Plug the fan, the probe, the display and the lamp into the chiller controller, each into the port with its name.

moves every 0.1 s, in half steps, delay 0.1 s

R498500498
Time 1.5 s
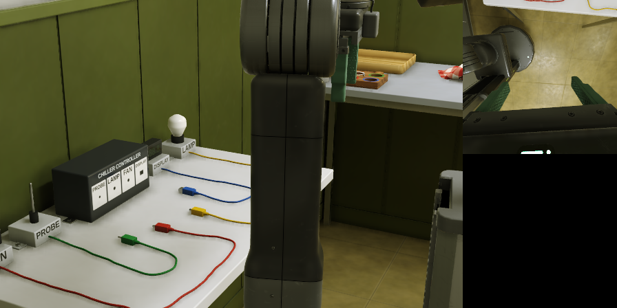C519 R541565512500600500530500595110e511526426

B499497501
B497490503
B494481505
R501500504 B491471507
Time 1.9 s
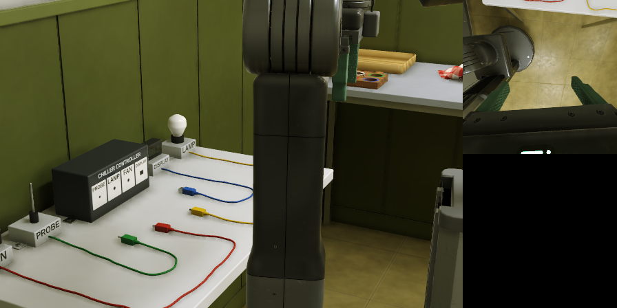C519 R542565514500600500530500595110e512526428

B488462510
B485454512
B483448514
B482443515
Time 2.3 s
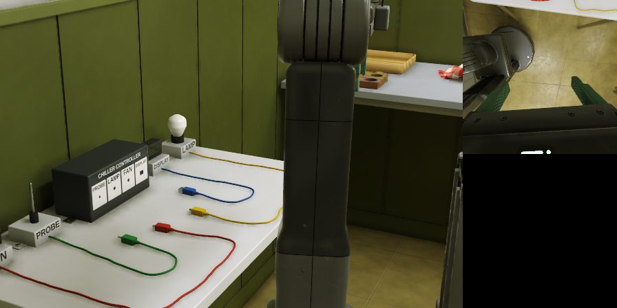C519 R550565530500600500527500596110e522526441

B481440516
B481437517
B481436517
B481437517
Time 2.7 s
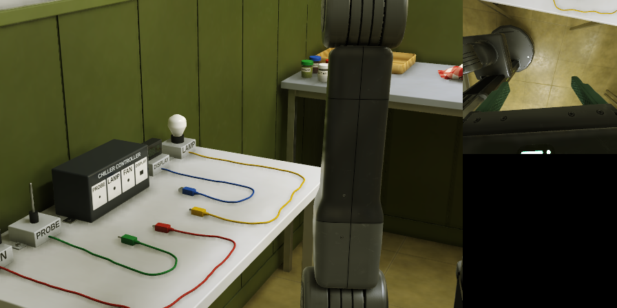C519 R561565554500600500522500598110e536526464

B481439516
B482442515
B483447514
B485454513
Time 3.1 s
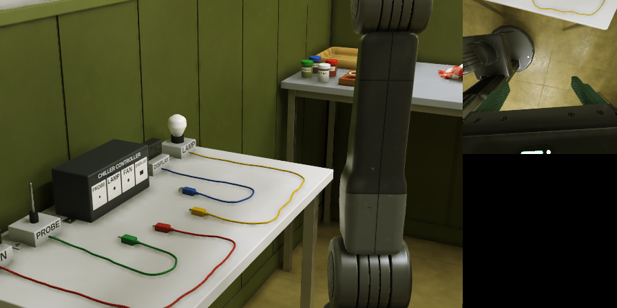C519 R570566579500600500517500599110e550526488

B488462511
B491470508
B493479505
B496489503
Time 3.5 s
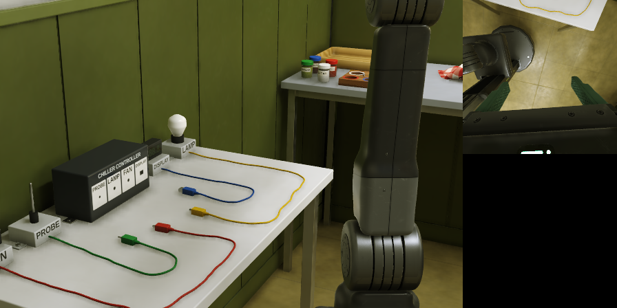C519 R575565594500600500514500599110e559526503

hold
hold
hold
hold
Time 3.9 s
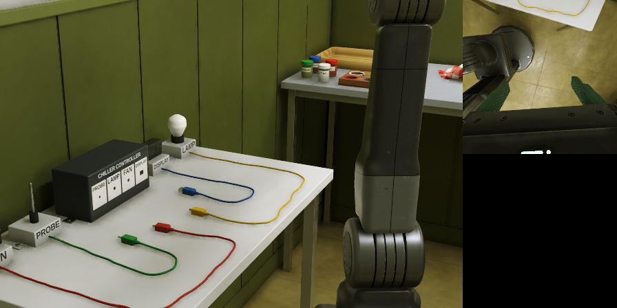C519 R575565595500600500514500599110e560526506

hold
hold
hold
R477510493502502502500
R451520490501504504500
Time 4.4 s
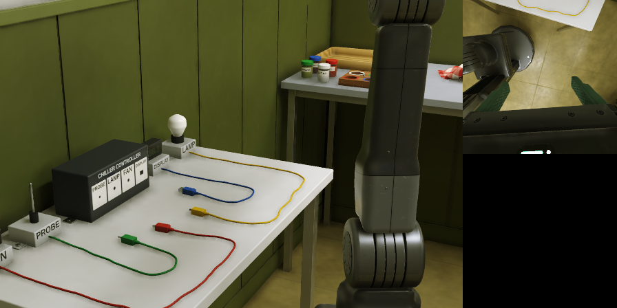C519 R575565595500600500514500599110e560526506

R425530485503506507500
R409540484502508509500
R400544480502510511500
R400544480504510511500
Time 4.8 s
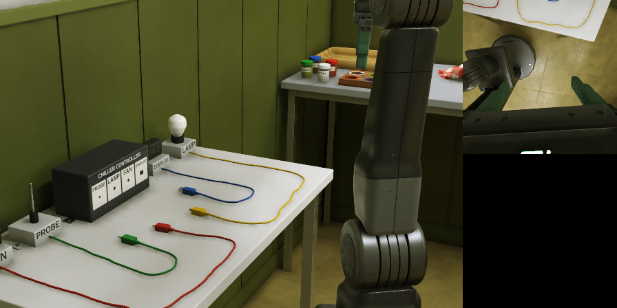C519 R560572593495600502518499598110e561526500

R400544480504508511500
R400542482502508511500
R400542482502508511500
R400544482504508511500
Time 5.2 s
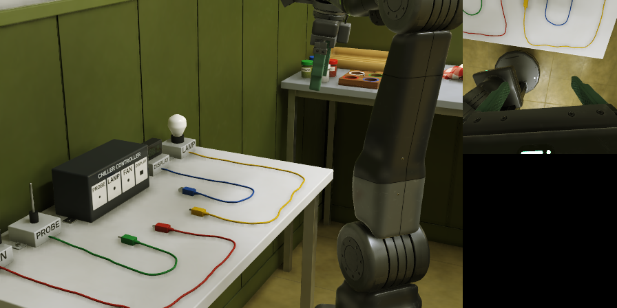C519 R538582589489599504525499597110e565527496

R400544482504510511500
R400544482504510513500
R400544482504508513500
R401542483504508511500
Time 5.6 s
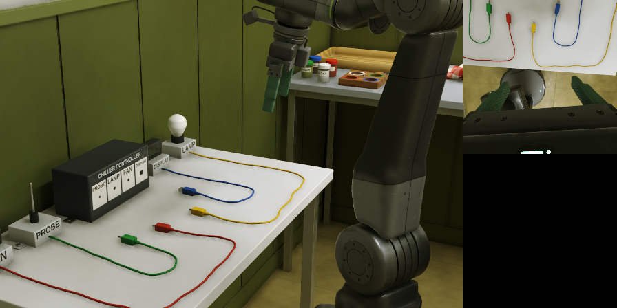C519 R519590586483598507531498595110e567527497

R401542485502508511500
R399544484502508511500
R401544483504510511500
R407540484504508511500
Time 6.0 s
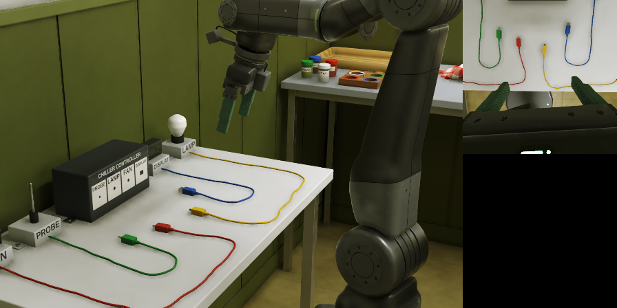C519 R495601582475596511538499593110e565526503

R425532487502506509500
R447522492501504506500
R473512495501502504500
hold
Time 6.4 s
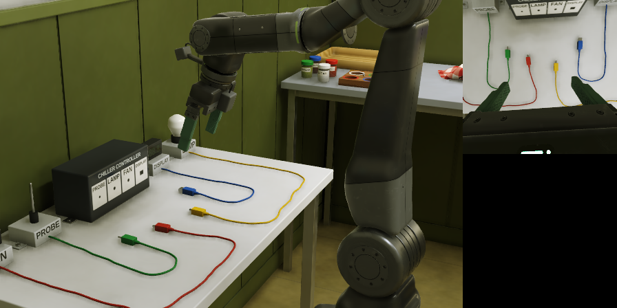C519 R479609579470594514542500591110e559526508

hold
hold
R494516497500500500485
R487536493500500500460
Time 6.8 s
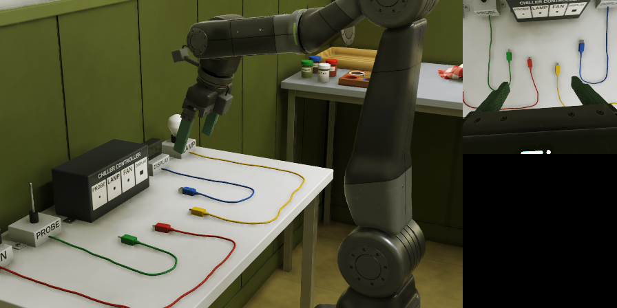C519 R478609578469594515543500591110e559526508

R478558488500498500460
R472572484500496500460
R471582484500496500460
R471584484500498502462
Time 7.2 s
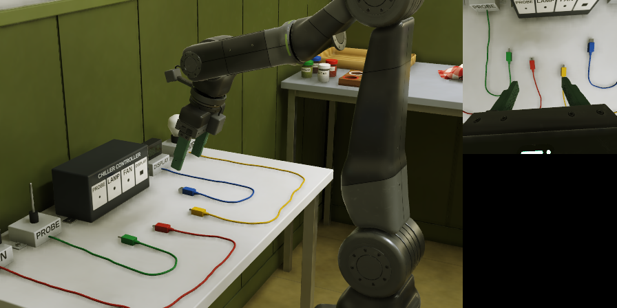C519 R473621576469594514541500591068e553526512

R472576486500498502500
R477564491
R484546497500498500500
R492528498
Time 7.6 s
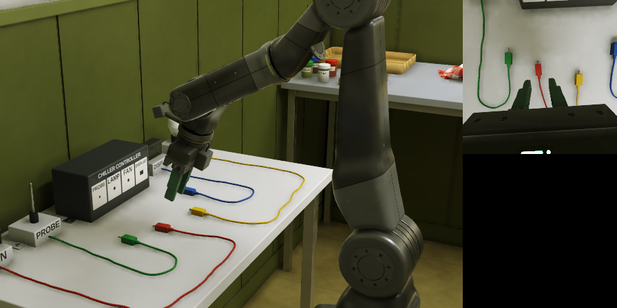C519 R468636574469594514540500592030e542528517

hold
R500502498
hold
hold
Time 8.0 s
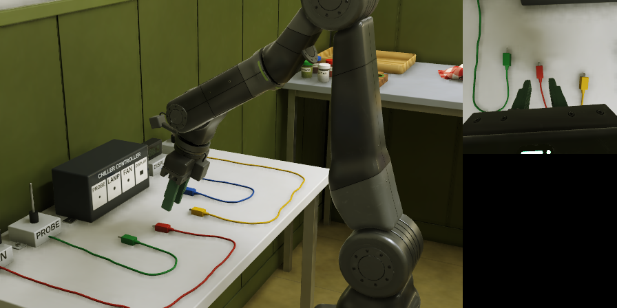C519 R466642574469594513539500592030e539529519

hold
hold
hold
R500496498
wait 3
R498514502
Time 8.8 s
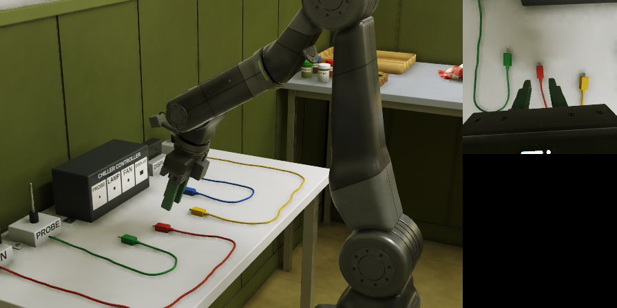C519 R466641573469594513539500592030e539528518

R493528503
R487540506
R485548505
R485544505
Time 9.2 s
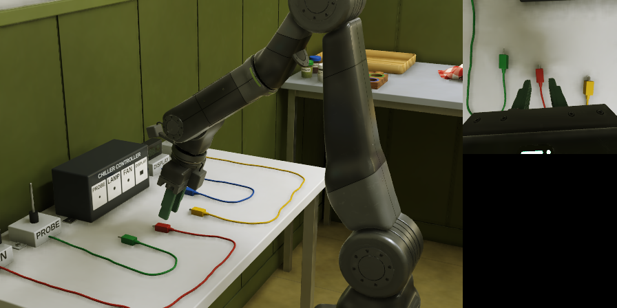C519 R464647574469594513539500592030e534530521

R489534504
R493522503
R498512502500502500500
R500504500
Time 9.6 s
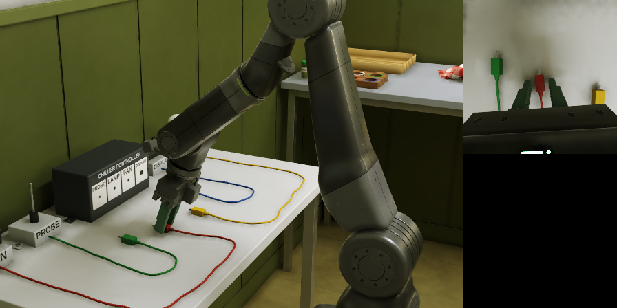C519 R461655575469594513539500592030e527533525

R500500498
hold
R500498498500500500470
hold
R502498500
hold
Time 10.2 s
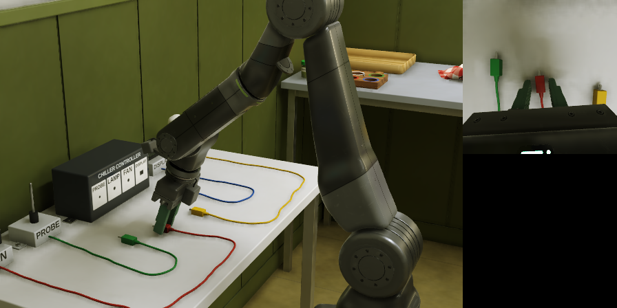C519 R461656575469594513540500592030e526533525

hold
hold
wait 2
R500482502
R500462510
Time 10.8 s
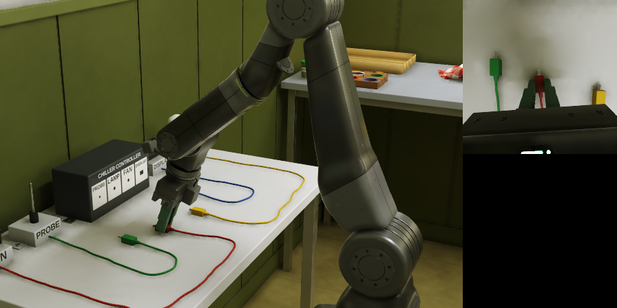C519 R461656576469594513540500592014e526533525

R495452534
R491452557500502500500
R485462578500506500500
R478474591502506500500
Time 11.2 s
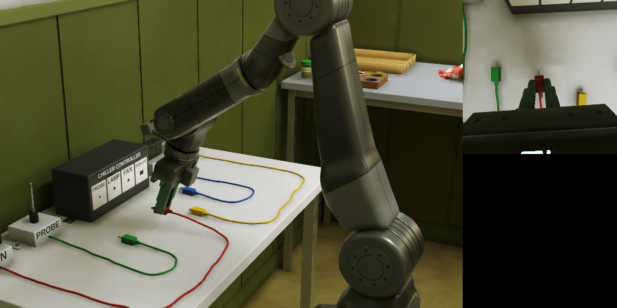C519 R460646583469594513540500591014e529532526

R469488598502504500500
R463498593500504500500
R461504574500504500500
R463506552502504500500
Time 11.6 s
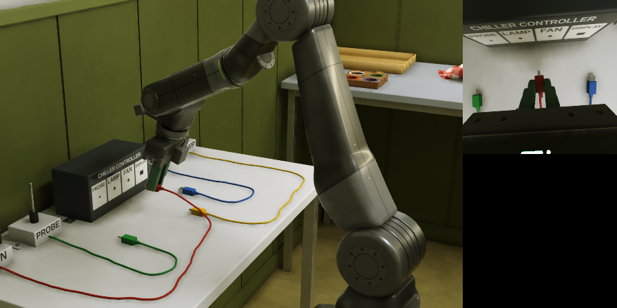C519 R454643601469594515543500590014e522537536

R472504529
R481502513
R493500505
R500498500
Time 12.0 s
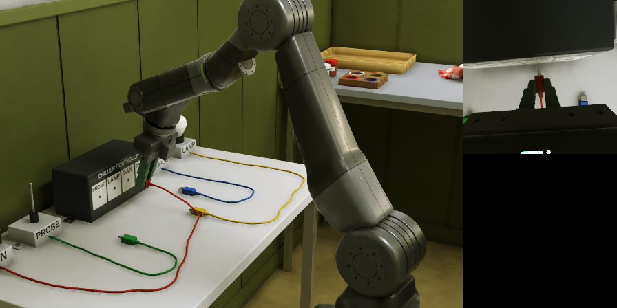C519 R447645612470594515545500589014e516542542

hold
hold
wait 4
R503498496
hold
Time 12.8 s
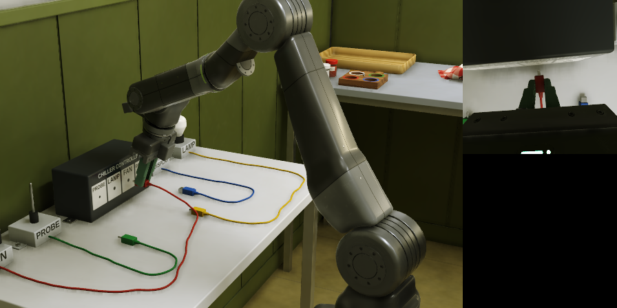C519 R446645612470594516545500589014e516542542

hold
hold
R493498503
R485498505
R482498507
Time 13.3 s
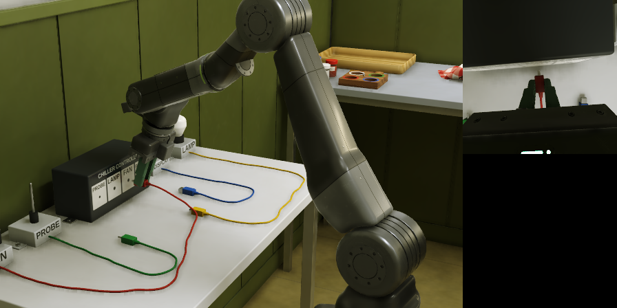C519 R445645612470594516545500589014e515542542

R485498505
R487498506
R482498507502500502500
R478498510
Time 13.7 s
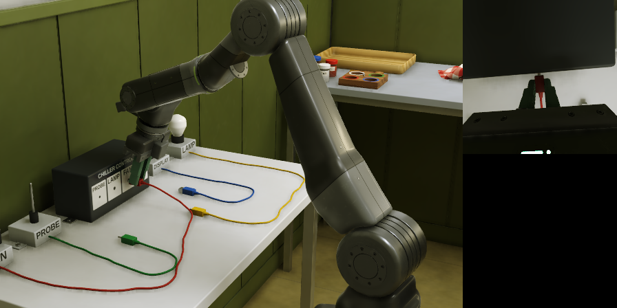C519 R443645613471594515546500589014e513544544

R473498513
hold
hold
R493498503
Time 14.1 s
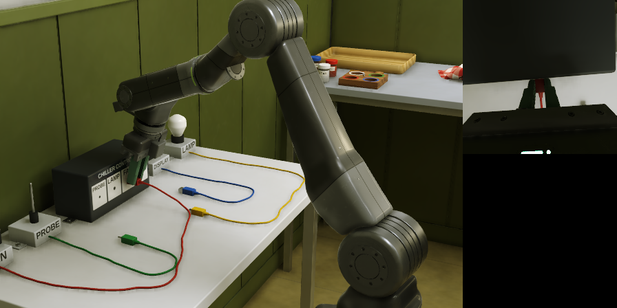C519 R441645614472595514546500589014e511545545

R503498496
R505498495
hold
hold
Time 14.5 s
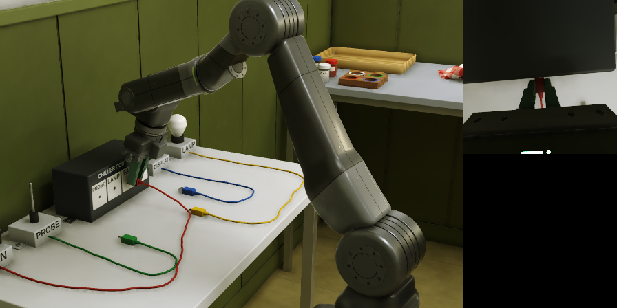C519 R441645614470594516546500589014e512544544

R503498496500500500515
hold
hold
R503498496
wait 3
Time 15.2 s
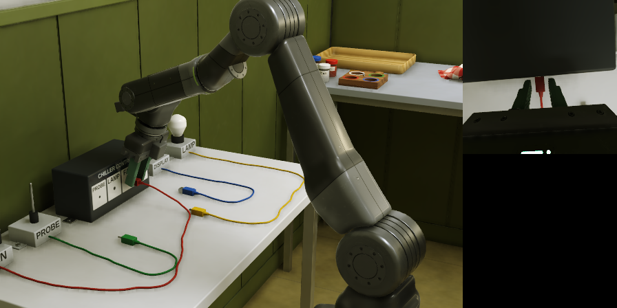C519 R442645614470594516546500589029e513544544

hold
R508480489
R515464474
R521456445
R522460421500502500500
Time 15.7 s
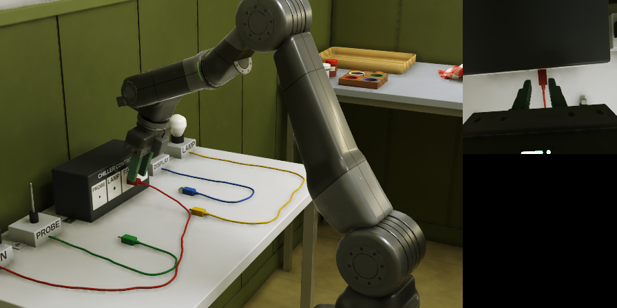C519 R444640610470594516546500589029e515541541

R523466405
R520476398500502500500
R519486394498504500500
R517494393498504500500
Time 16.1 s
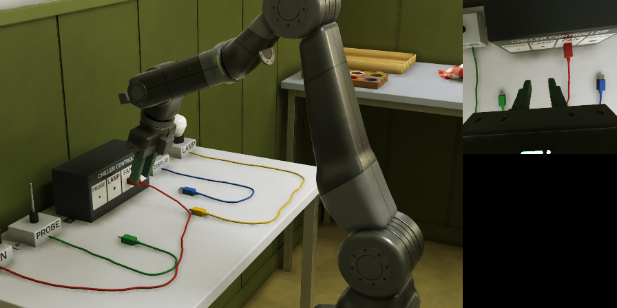C519 R448634589470594517547500588029e525534528

R513502392
R510512396500502500500
R505522411500504500500
R501530431
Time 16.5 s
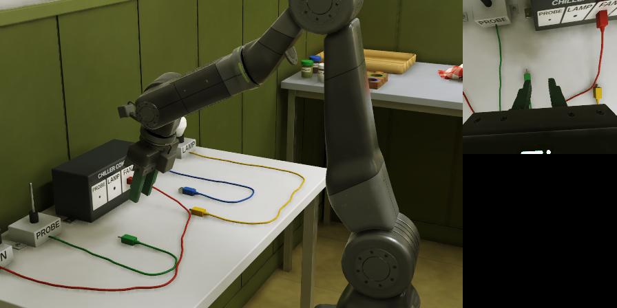C519 R451636567470594518550500587029e534530517

R498530459
R497524483
R497514495
hold
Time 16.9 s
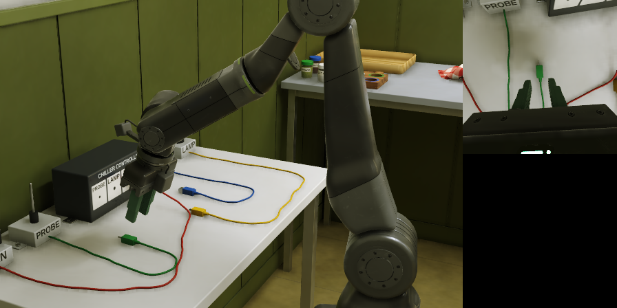C519 R450641559470594518550500586029e532530515

hold
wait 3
R500500502
hold
hold
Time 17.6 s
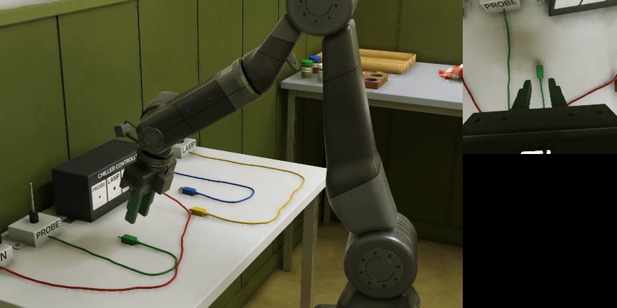C519 R450642559470594517550500586029e532530515

hold
R498512502
R493526505
R489540506500502500500
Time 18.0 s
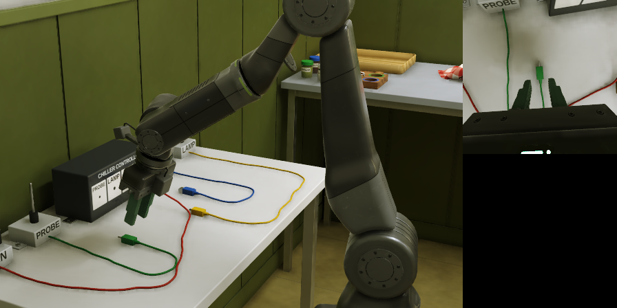C519 R449644560470594517550500587029e530530515

R486546507
R486544507
R491534506
R495522503
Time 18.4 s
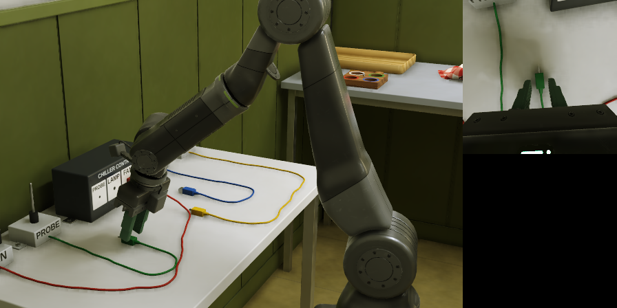C519 R446653561471594517551500586029e522533518

R498510502
R500504500
hold
hold
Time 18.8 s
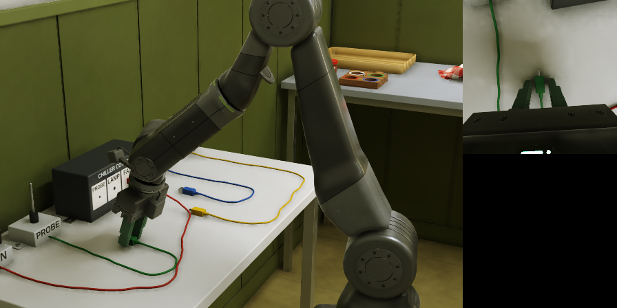C519 R445656562471594518551500586029e518535519

R500498500500500500470
hold
hold
R502498498
hold
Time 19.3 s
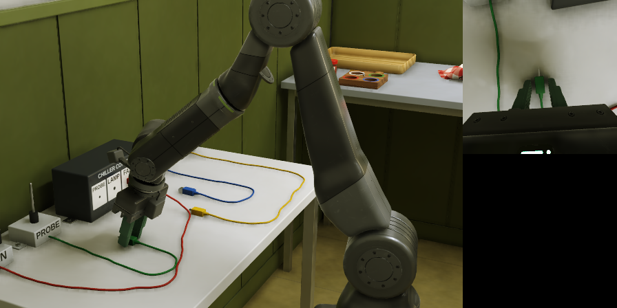C519 R445656562471594517551500586023e518535519

hold
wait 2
R502480502
R500460510
R496448532500496500500
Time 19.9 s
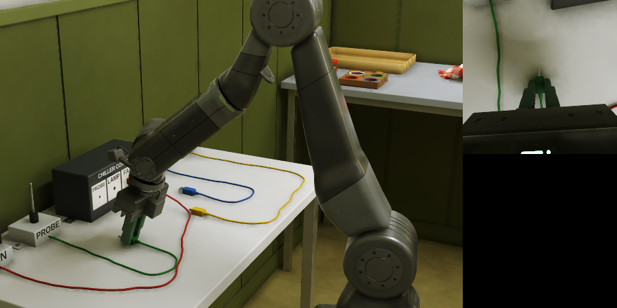C519 R445655562471594517551500586014e520534519

R489446557
R480462580500494500500
R470482590500494500500
R464496579500496500500
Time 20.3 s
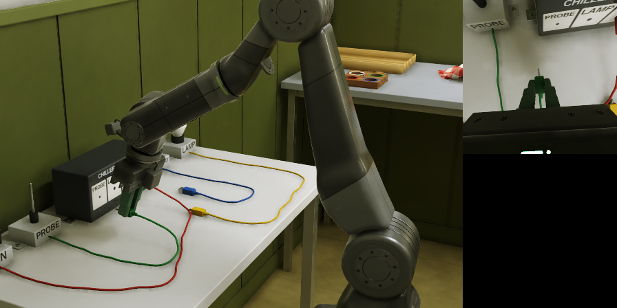C519 R443644573470594516548500588014e522534522

R466504559502496500500
R473506533
R483506515
R493502503
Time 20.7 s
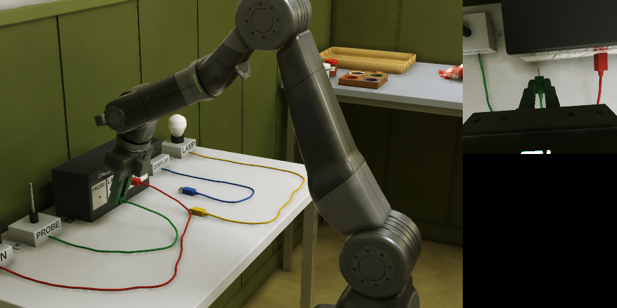C519 R435645587470594516545500589014e514539530

hold
hold
hold
hold
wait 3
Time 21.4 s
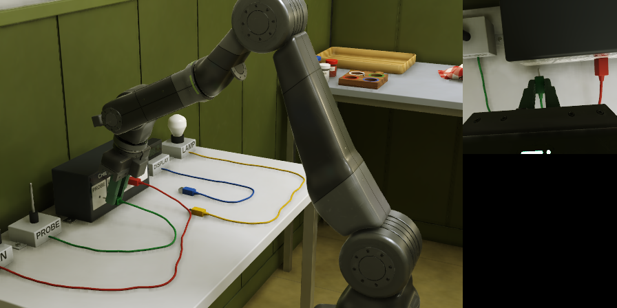C519 R434645588470594516546500589014e513539530

R502496498
hold
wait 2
R496500499
R491500502
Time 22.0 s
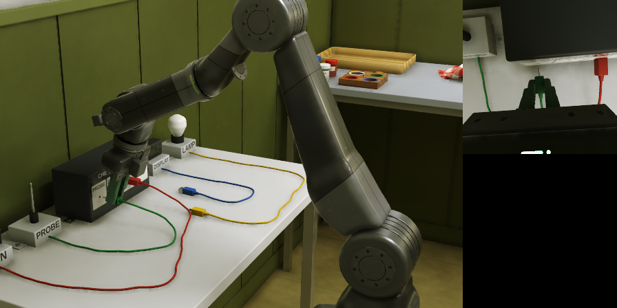C519 R434645588470594516546500589014e513539530

R489498506
R489498506
R484498507
R480498510
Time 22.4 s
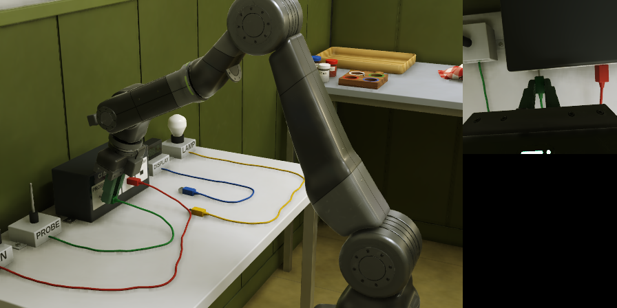C519 R431645589470594516546500589014e511541531

R477498512500500502500
R477498512
R482498509
R482500507
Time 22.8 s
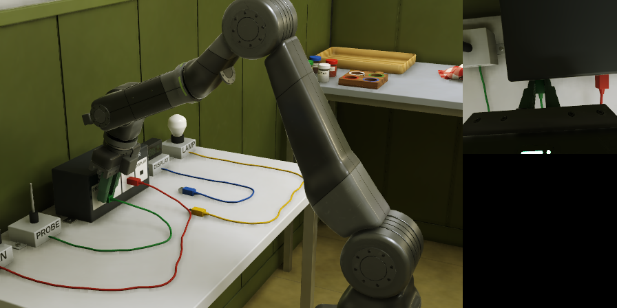C519 R429645590471595515545500589014e508543533

R494500501
R505500497
R507500495
hold
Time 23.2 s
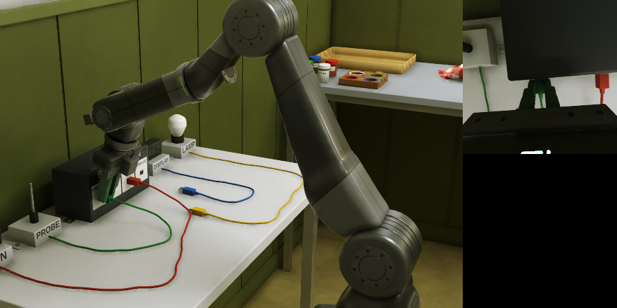C519 R429645590469594516546500589014e509542532

hold
R505498497498500498515
hold
R503498496500500500500
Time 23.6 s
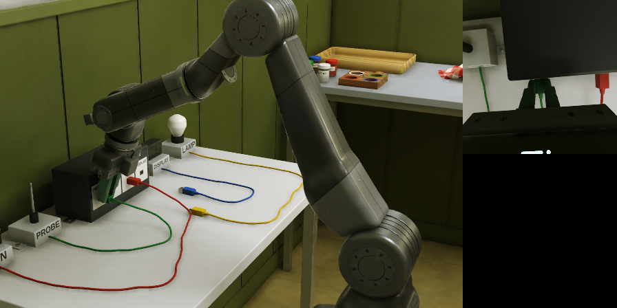C519 R429645590469594515546500589014e509542532

hold
hold
hold
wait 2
R512484500
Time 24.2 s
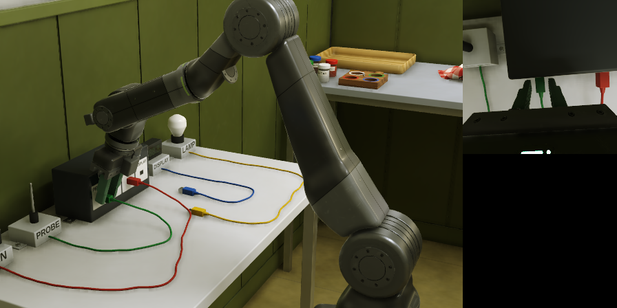C519 R429645590469594516546500589029e510542532

R526468503
R544460513
R562462524500502500500
R574468537
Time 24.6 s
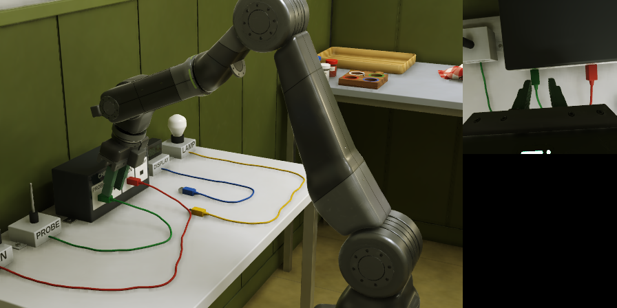C519 R434640591469594516546500589029e515539531

R577474542500502500500
R579482546500504498500
R578490548500504498500
R578494550500504500500
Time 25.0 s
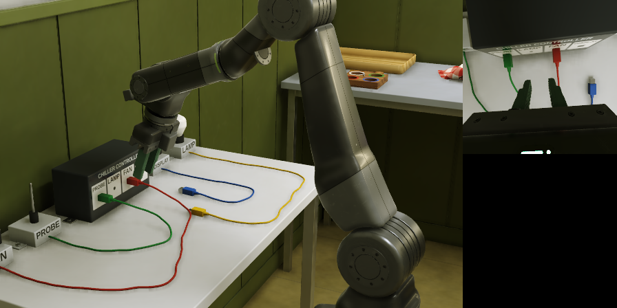C519 R451634600470594516547500588029e525535532

R577500552500504500500
R575506553
R571514553500504500500
R558522546
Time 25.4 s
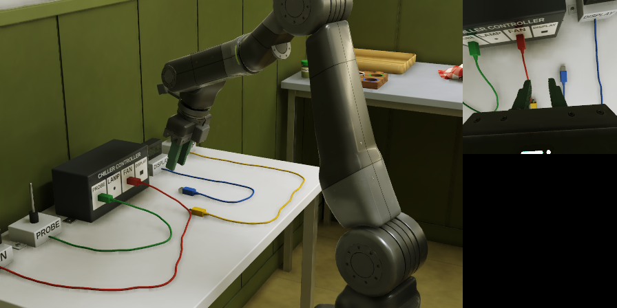C519 R467634612470594517549501587029e531534536

R541528539
R522526525502502498500
R508520512
R502510502
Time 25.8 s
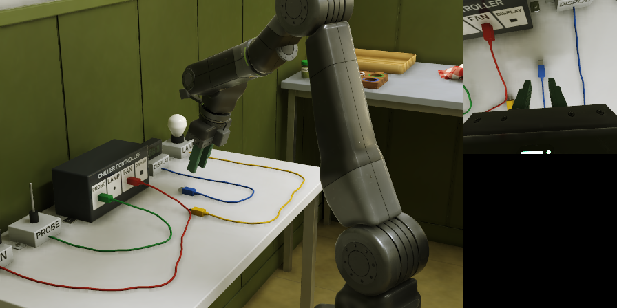C519 R477640621470594517551500586029e531535542

hold
hold
hold
R496512499
R491526502
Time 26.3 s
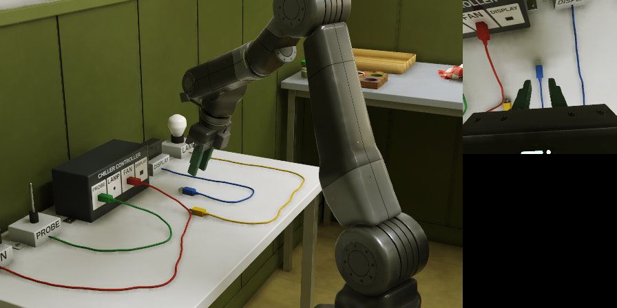C519 R477642622471594518551500586029e531536542

R487540506
R484546507
R485544505
R489534504
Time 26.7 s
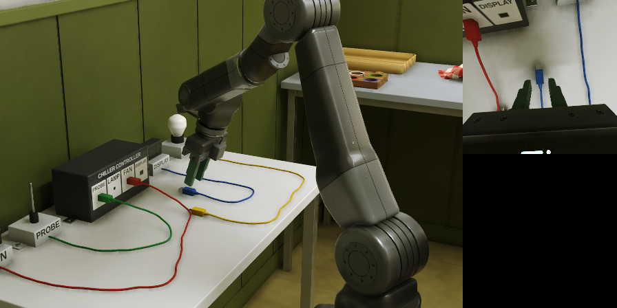C519 R474650623471594518551500586029e526539547

R494520501
R498510500
R500504500
R500500498
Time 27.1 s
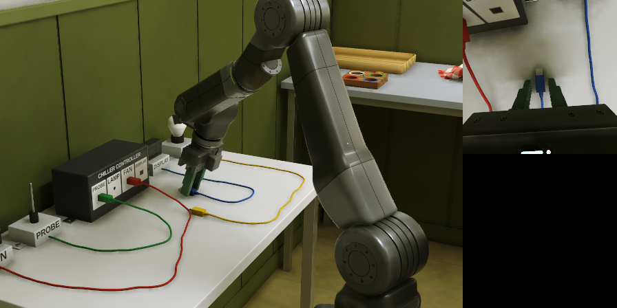C519 R472656624471594518551500586029e523542550

hold
R500496498500500500470
hold
R502498498
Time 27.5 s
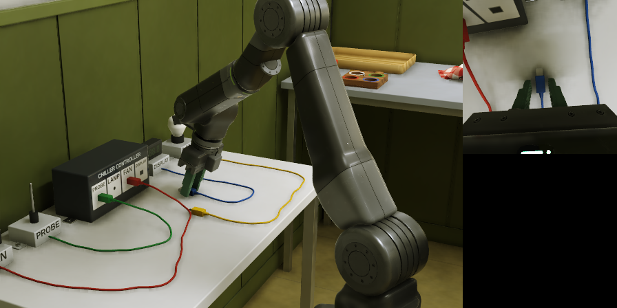C519 R472656624471594518551500586029e523542550

hold
hold
hold
hold
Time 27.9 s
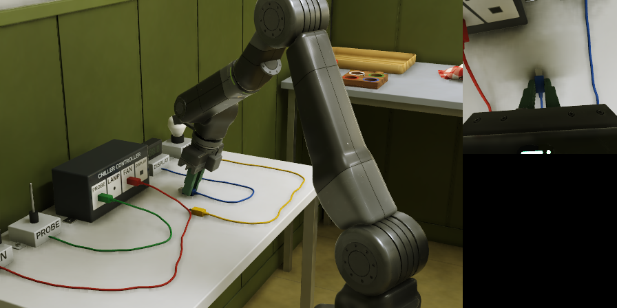C519 R472656624471594518551500586014e523542550

hold
R500484498
R496466497
R485452493500498500500
R469446490500496500500
R447456490500494500500
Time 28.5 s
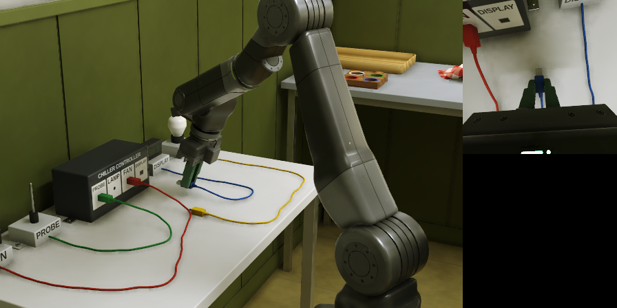C519 R471650624471594517551500586014e525540548

R431474490500492500500
R435494497500492500500
R449504502
R467506504500498502500
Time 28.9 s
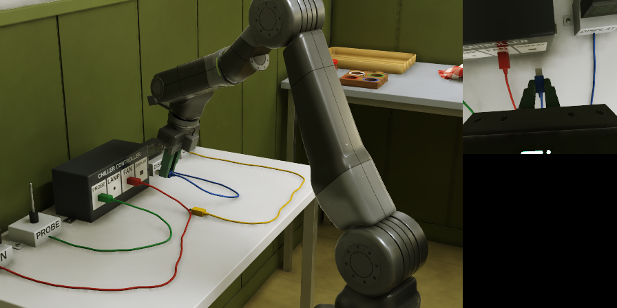C519 R458644622470594516546500589014e520542547

R481504502
R494502501
hold
R502498498
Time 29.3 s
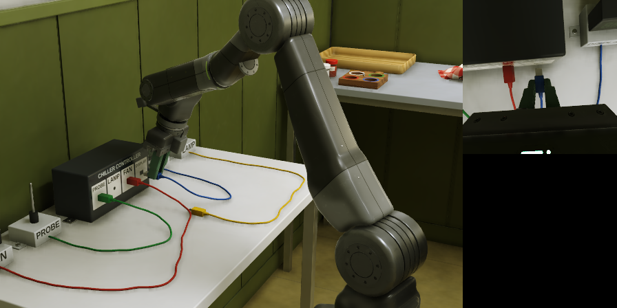C519 R452645624470594515546500589014e517544548

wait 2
R498498502
R491496504
R487498506
R487498504
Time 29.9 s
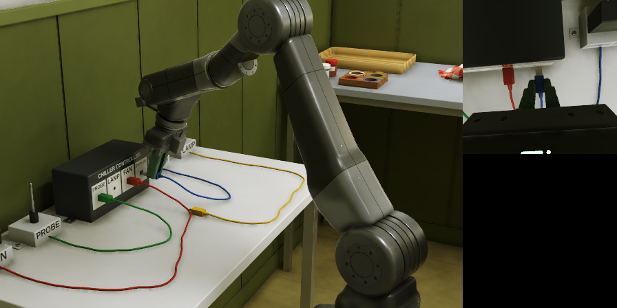C519 R452645624469594515546500589014e516544549

hold
R498498500
hold
hold
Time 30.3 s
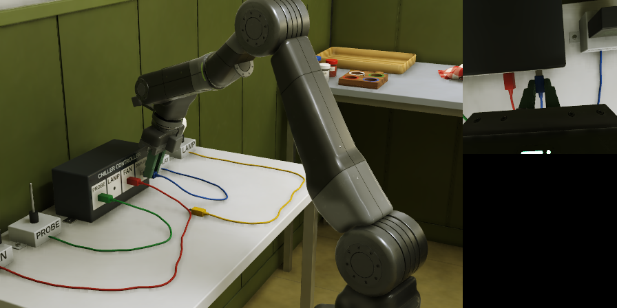C519 R450645625470594515546500589014e515545550

R489498504
R480498508
R475498511
R473498513
R478498510
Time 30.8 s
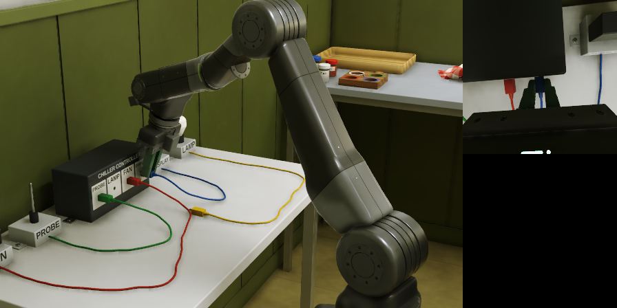C519 R448645626471595514546501589014e513547551

R480500508
R493500503
R505500497
R507498495
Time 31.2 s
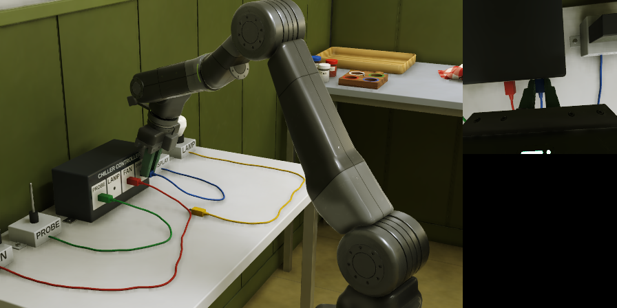C519 R448645626471595514545501589014e513547551

R505498495
hold
hold
R503498496500500500515
hold
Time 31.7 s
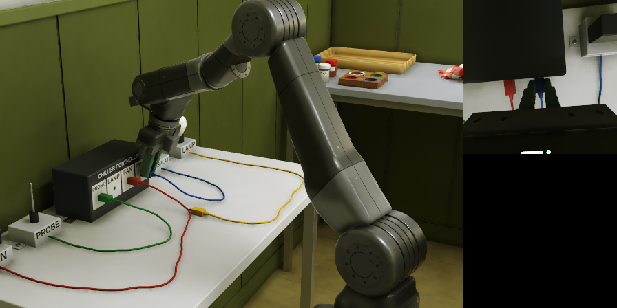C519 R448645626469594516546500589014e514546550

hold
hold
hold
hold
R510484492
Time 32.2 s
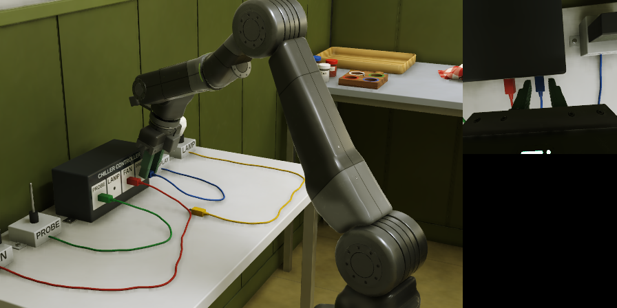C519 R448645626469594515546500589029e514546550

R522468484
R539456467
R554458454500502500500
R564464443
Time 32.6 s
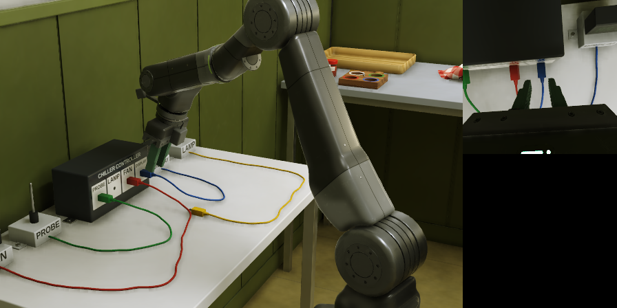C519 R454638621469594516546500589029e519542546

R569474438500502500500
R570484434500504500500
R570492432
R570502432500502498500
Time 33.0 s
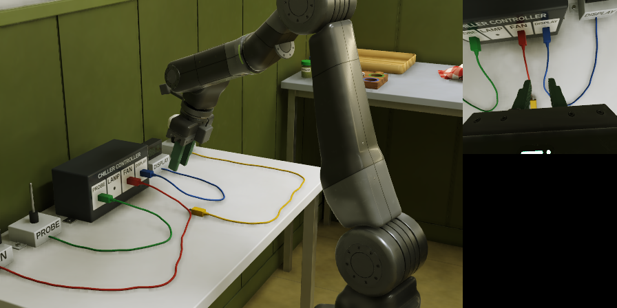C519 R469634608469594517548500588029e532533534

R568510434500502498500
R554522443500502500500
R539530457498502500500
R521530476498502500500
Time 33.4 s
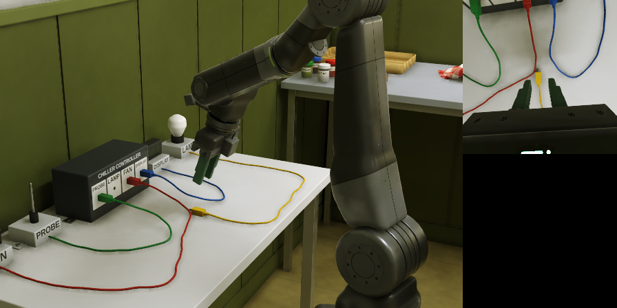C519 R481636596470594517549500587029e543528523

R506524491
R498514498
hold
hold
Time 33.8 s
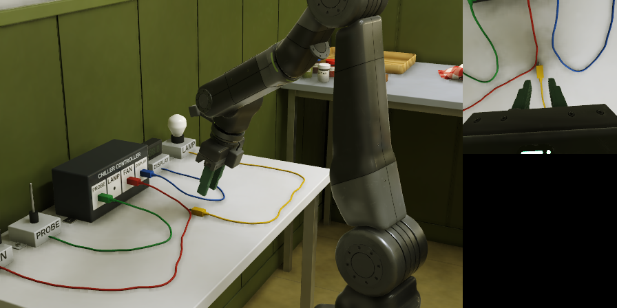C519 R484642593470594517550500587029e543529523

hold
R505516497
R509534494
R502548498
R491550504
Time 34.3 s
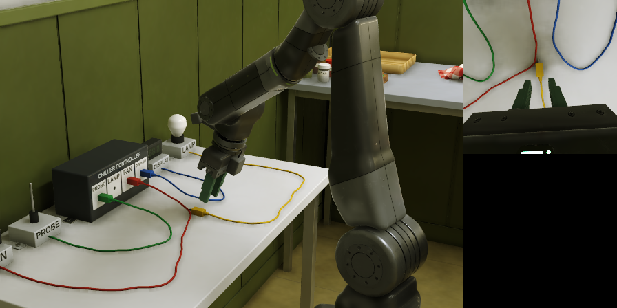C519 R485647592470594517550500587029e541529525

R489540504
R493524503
R491512504
R486504507
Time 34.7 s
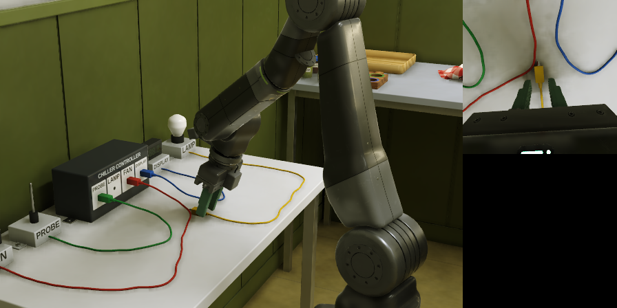C519 R483655593470594517550500587029e535531530

R484500507
R487500506
R493500505
hold
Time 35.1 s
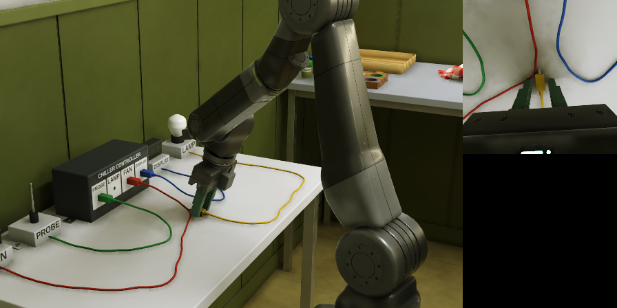C519 R479655595470594517550500587029e532532532

hold
R500498498500502500470
hold
hold
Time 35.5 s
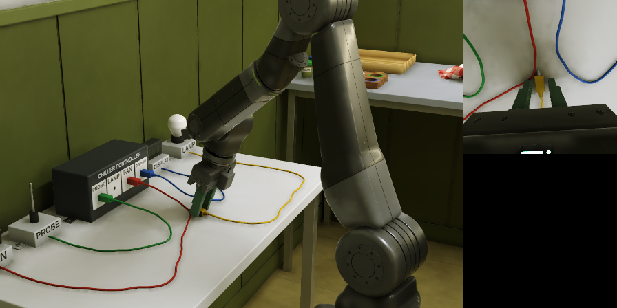C519 R479655595470594517551500586029e532533532

hold
hold
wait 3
R500482498
R496464497
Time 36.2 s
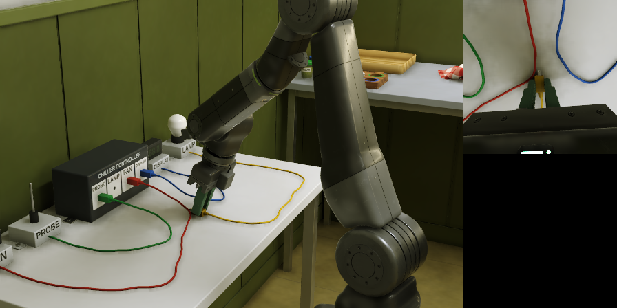C519 R479655595470594517551501586014e532533532

R486446497502498500500
R472436499
R449438500500496500500
R428450502
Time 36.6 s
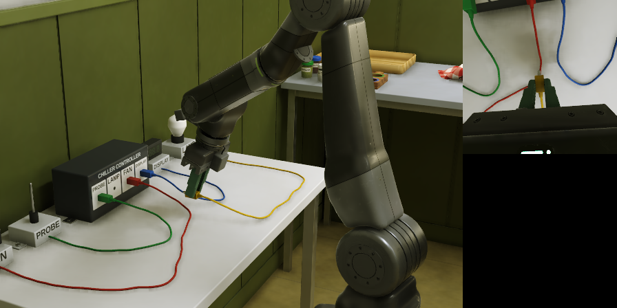C519 R474643595470594517550500587014e536530528

R416470504500496500500
R409486505500496500500
R409504509500496500500
R415518510
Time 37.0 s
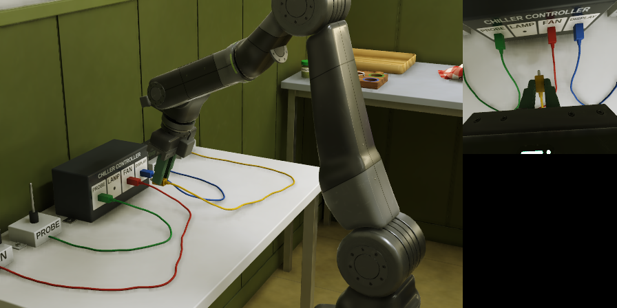C519 R458637596470594516547500588014e529533529

R431526511500498502500
R449526510
R470520508
R487512504
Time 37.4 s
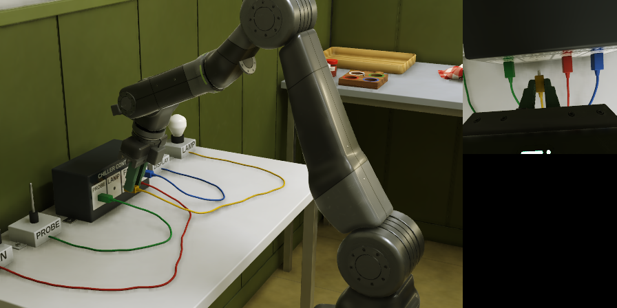C519 R441643599470594515546500589014e517539535

R496504499
hold
hold
hold
R495498503
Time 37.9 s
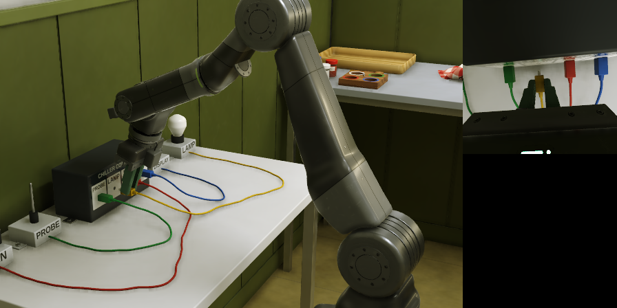C519 R440644599469594515546500589014e515540536

R486498507
R484498509
R486498507
R487498506502498500500
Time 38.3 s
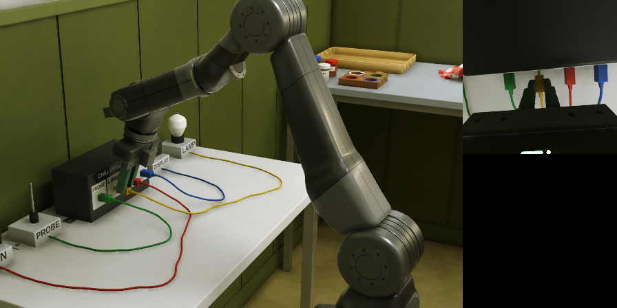C519 R437645601470594515546500589014e513541537

R482498509
R480498510
R477498512
R480498510
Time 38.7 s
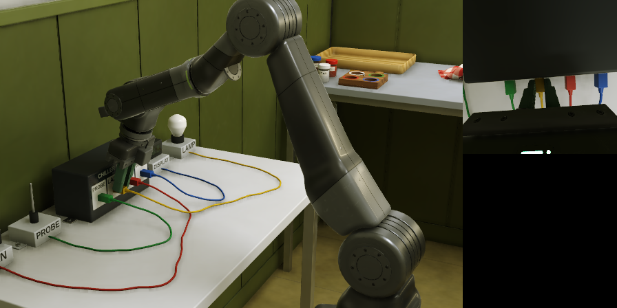C519 R435644602471594515545500589014e511543538

R482498509
R493500503
R502500498
R505498497
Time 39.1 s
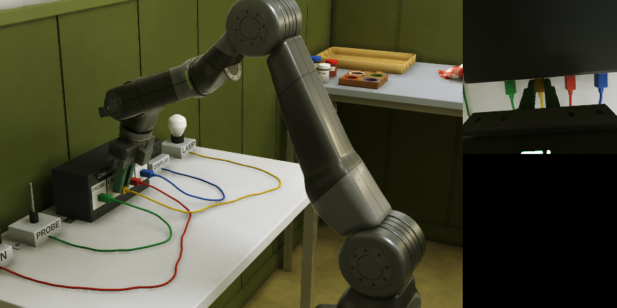C519 R435644602470594515545500589014e511543538

R505498497
hold
hold
R502498498500500500515
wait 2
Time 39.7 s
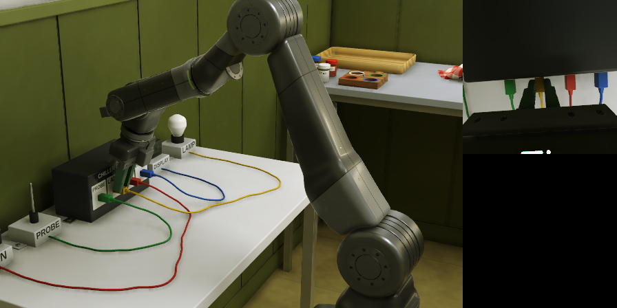C519 R435644602469594516545500589014e511542538

hold
hold
hold
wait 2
R507482495
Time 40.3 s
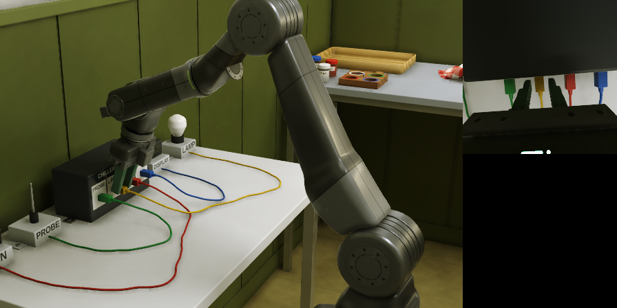C519 R436644602469594516545500589029e512542538

R516464493500500500540
R527446487500500500540
R536436485500500500540
R546430483500500500540
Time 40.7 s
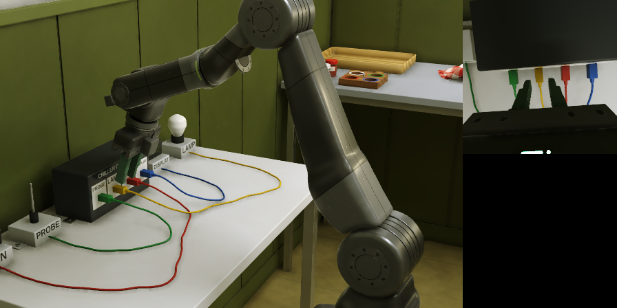C519 R440636600469594516545500589038e516539535

R552432482500500500540
R554438482500500500540
R552444484
R543458486
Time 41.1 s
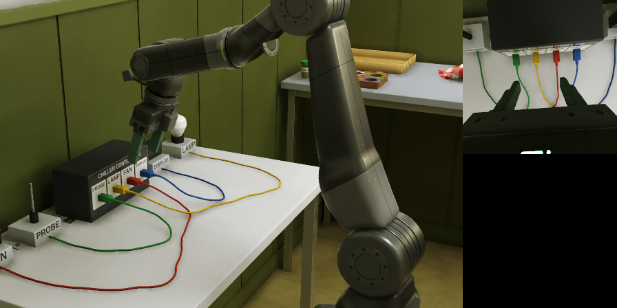C519 R451622597469594516545500589073e529533528

R531472490
R515486495
hold
R500500498
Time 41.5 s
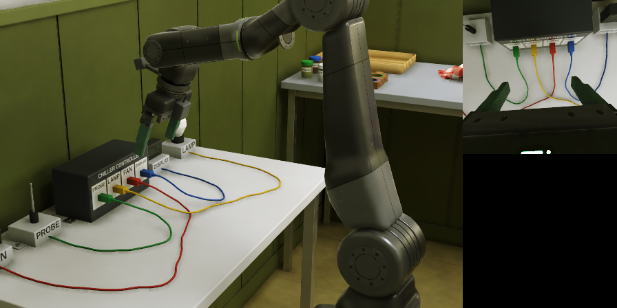C519 R456617595469594516545500589109e536530524

hold
hold
hold
hold
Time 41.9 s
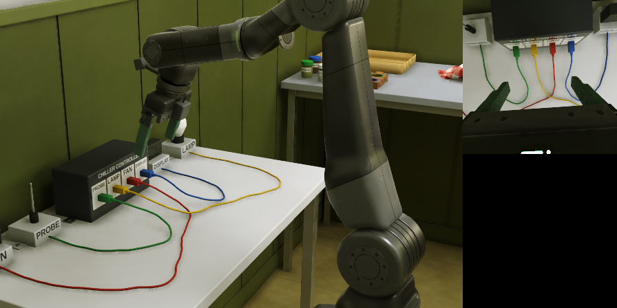C519 R456617595469594516545500589109e536530524

hold
hold
hold
hold
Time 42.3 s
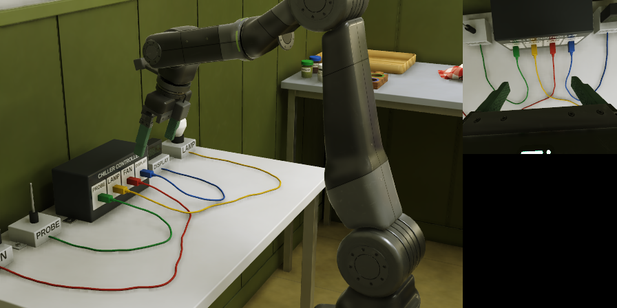C519 R456617595469594516545500589109e535530524

done
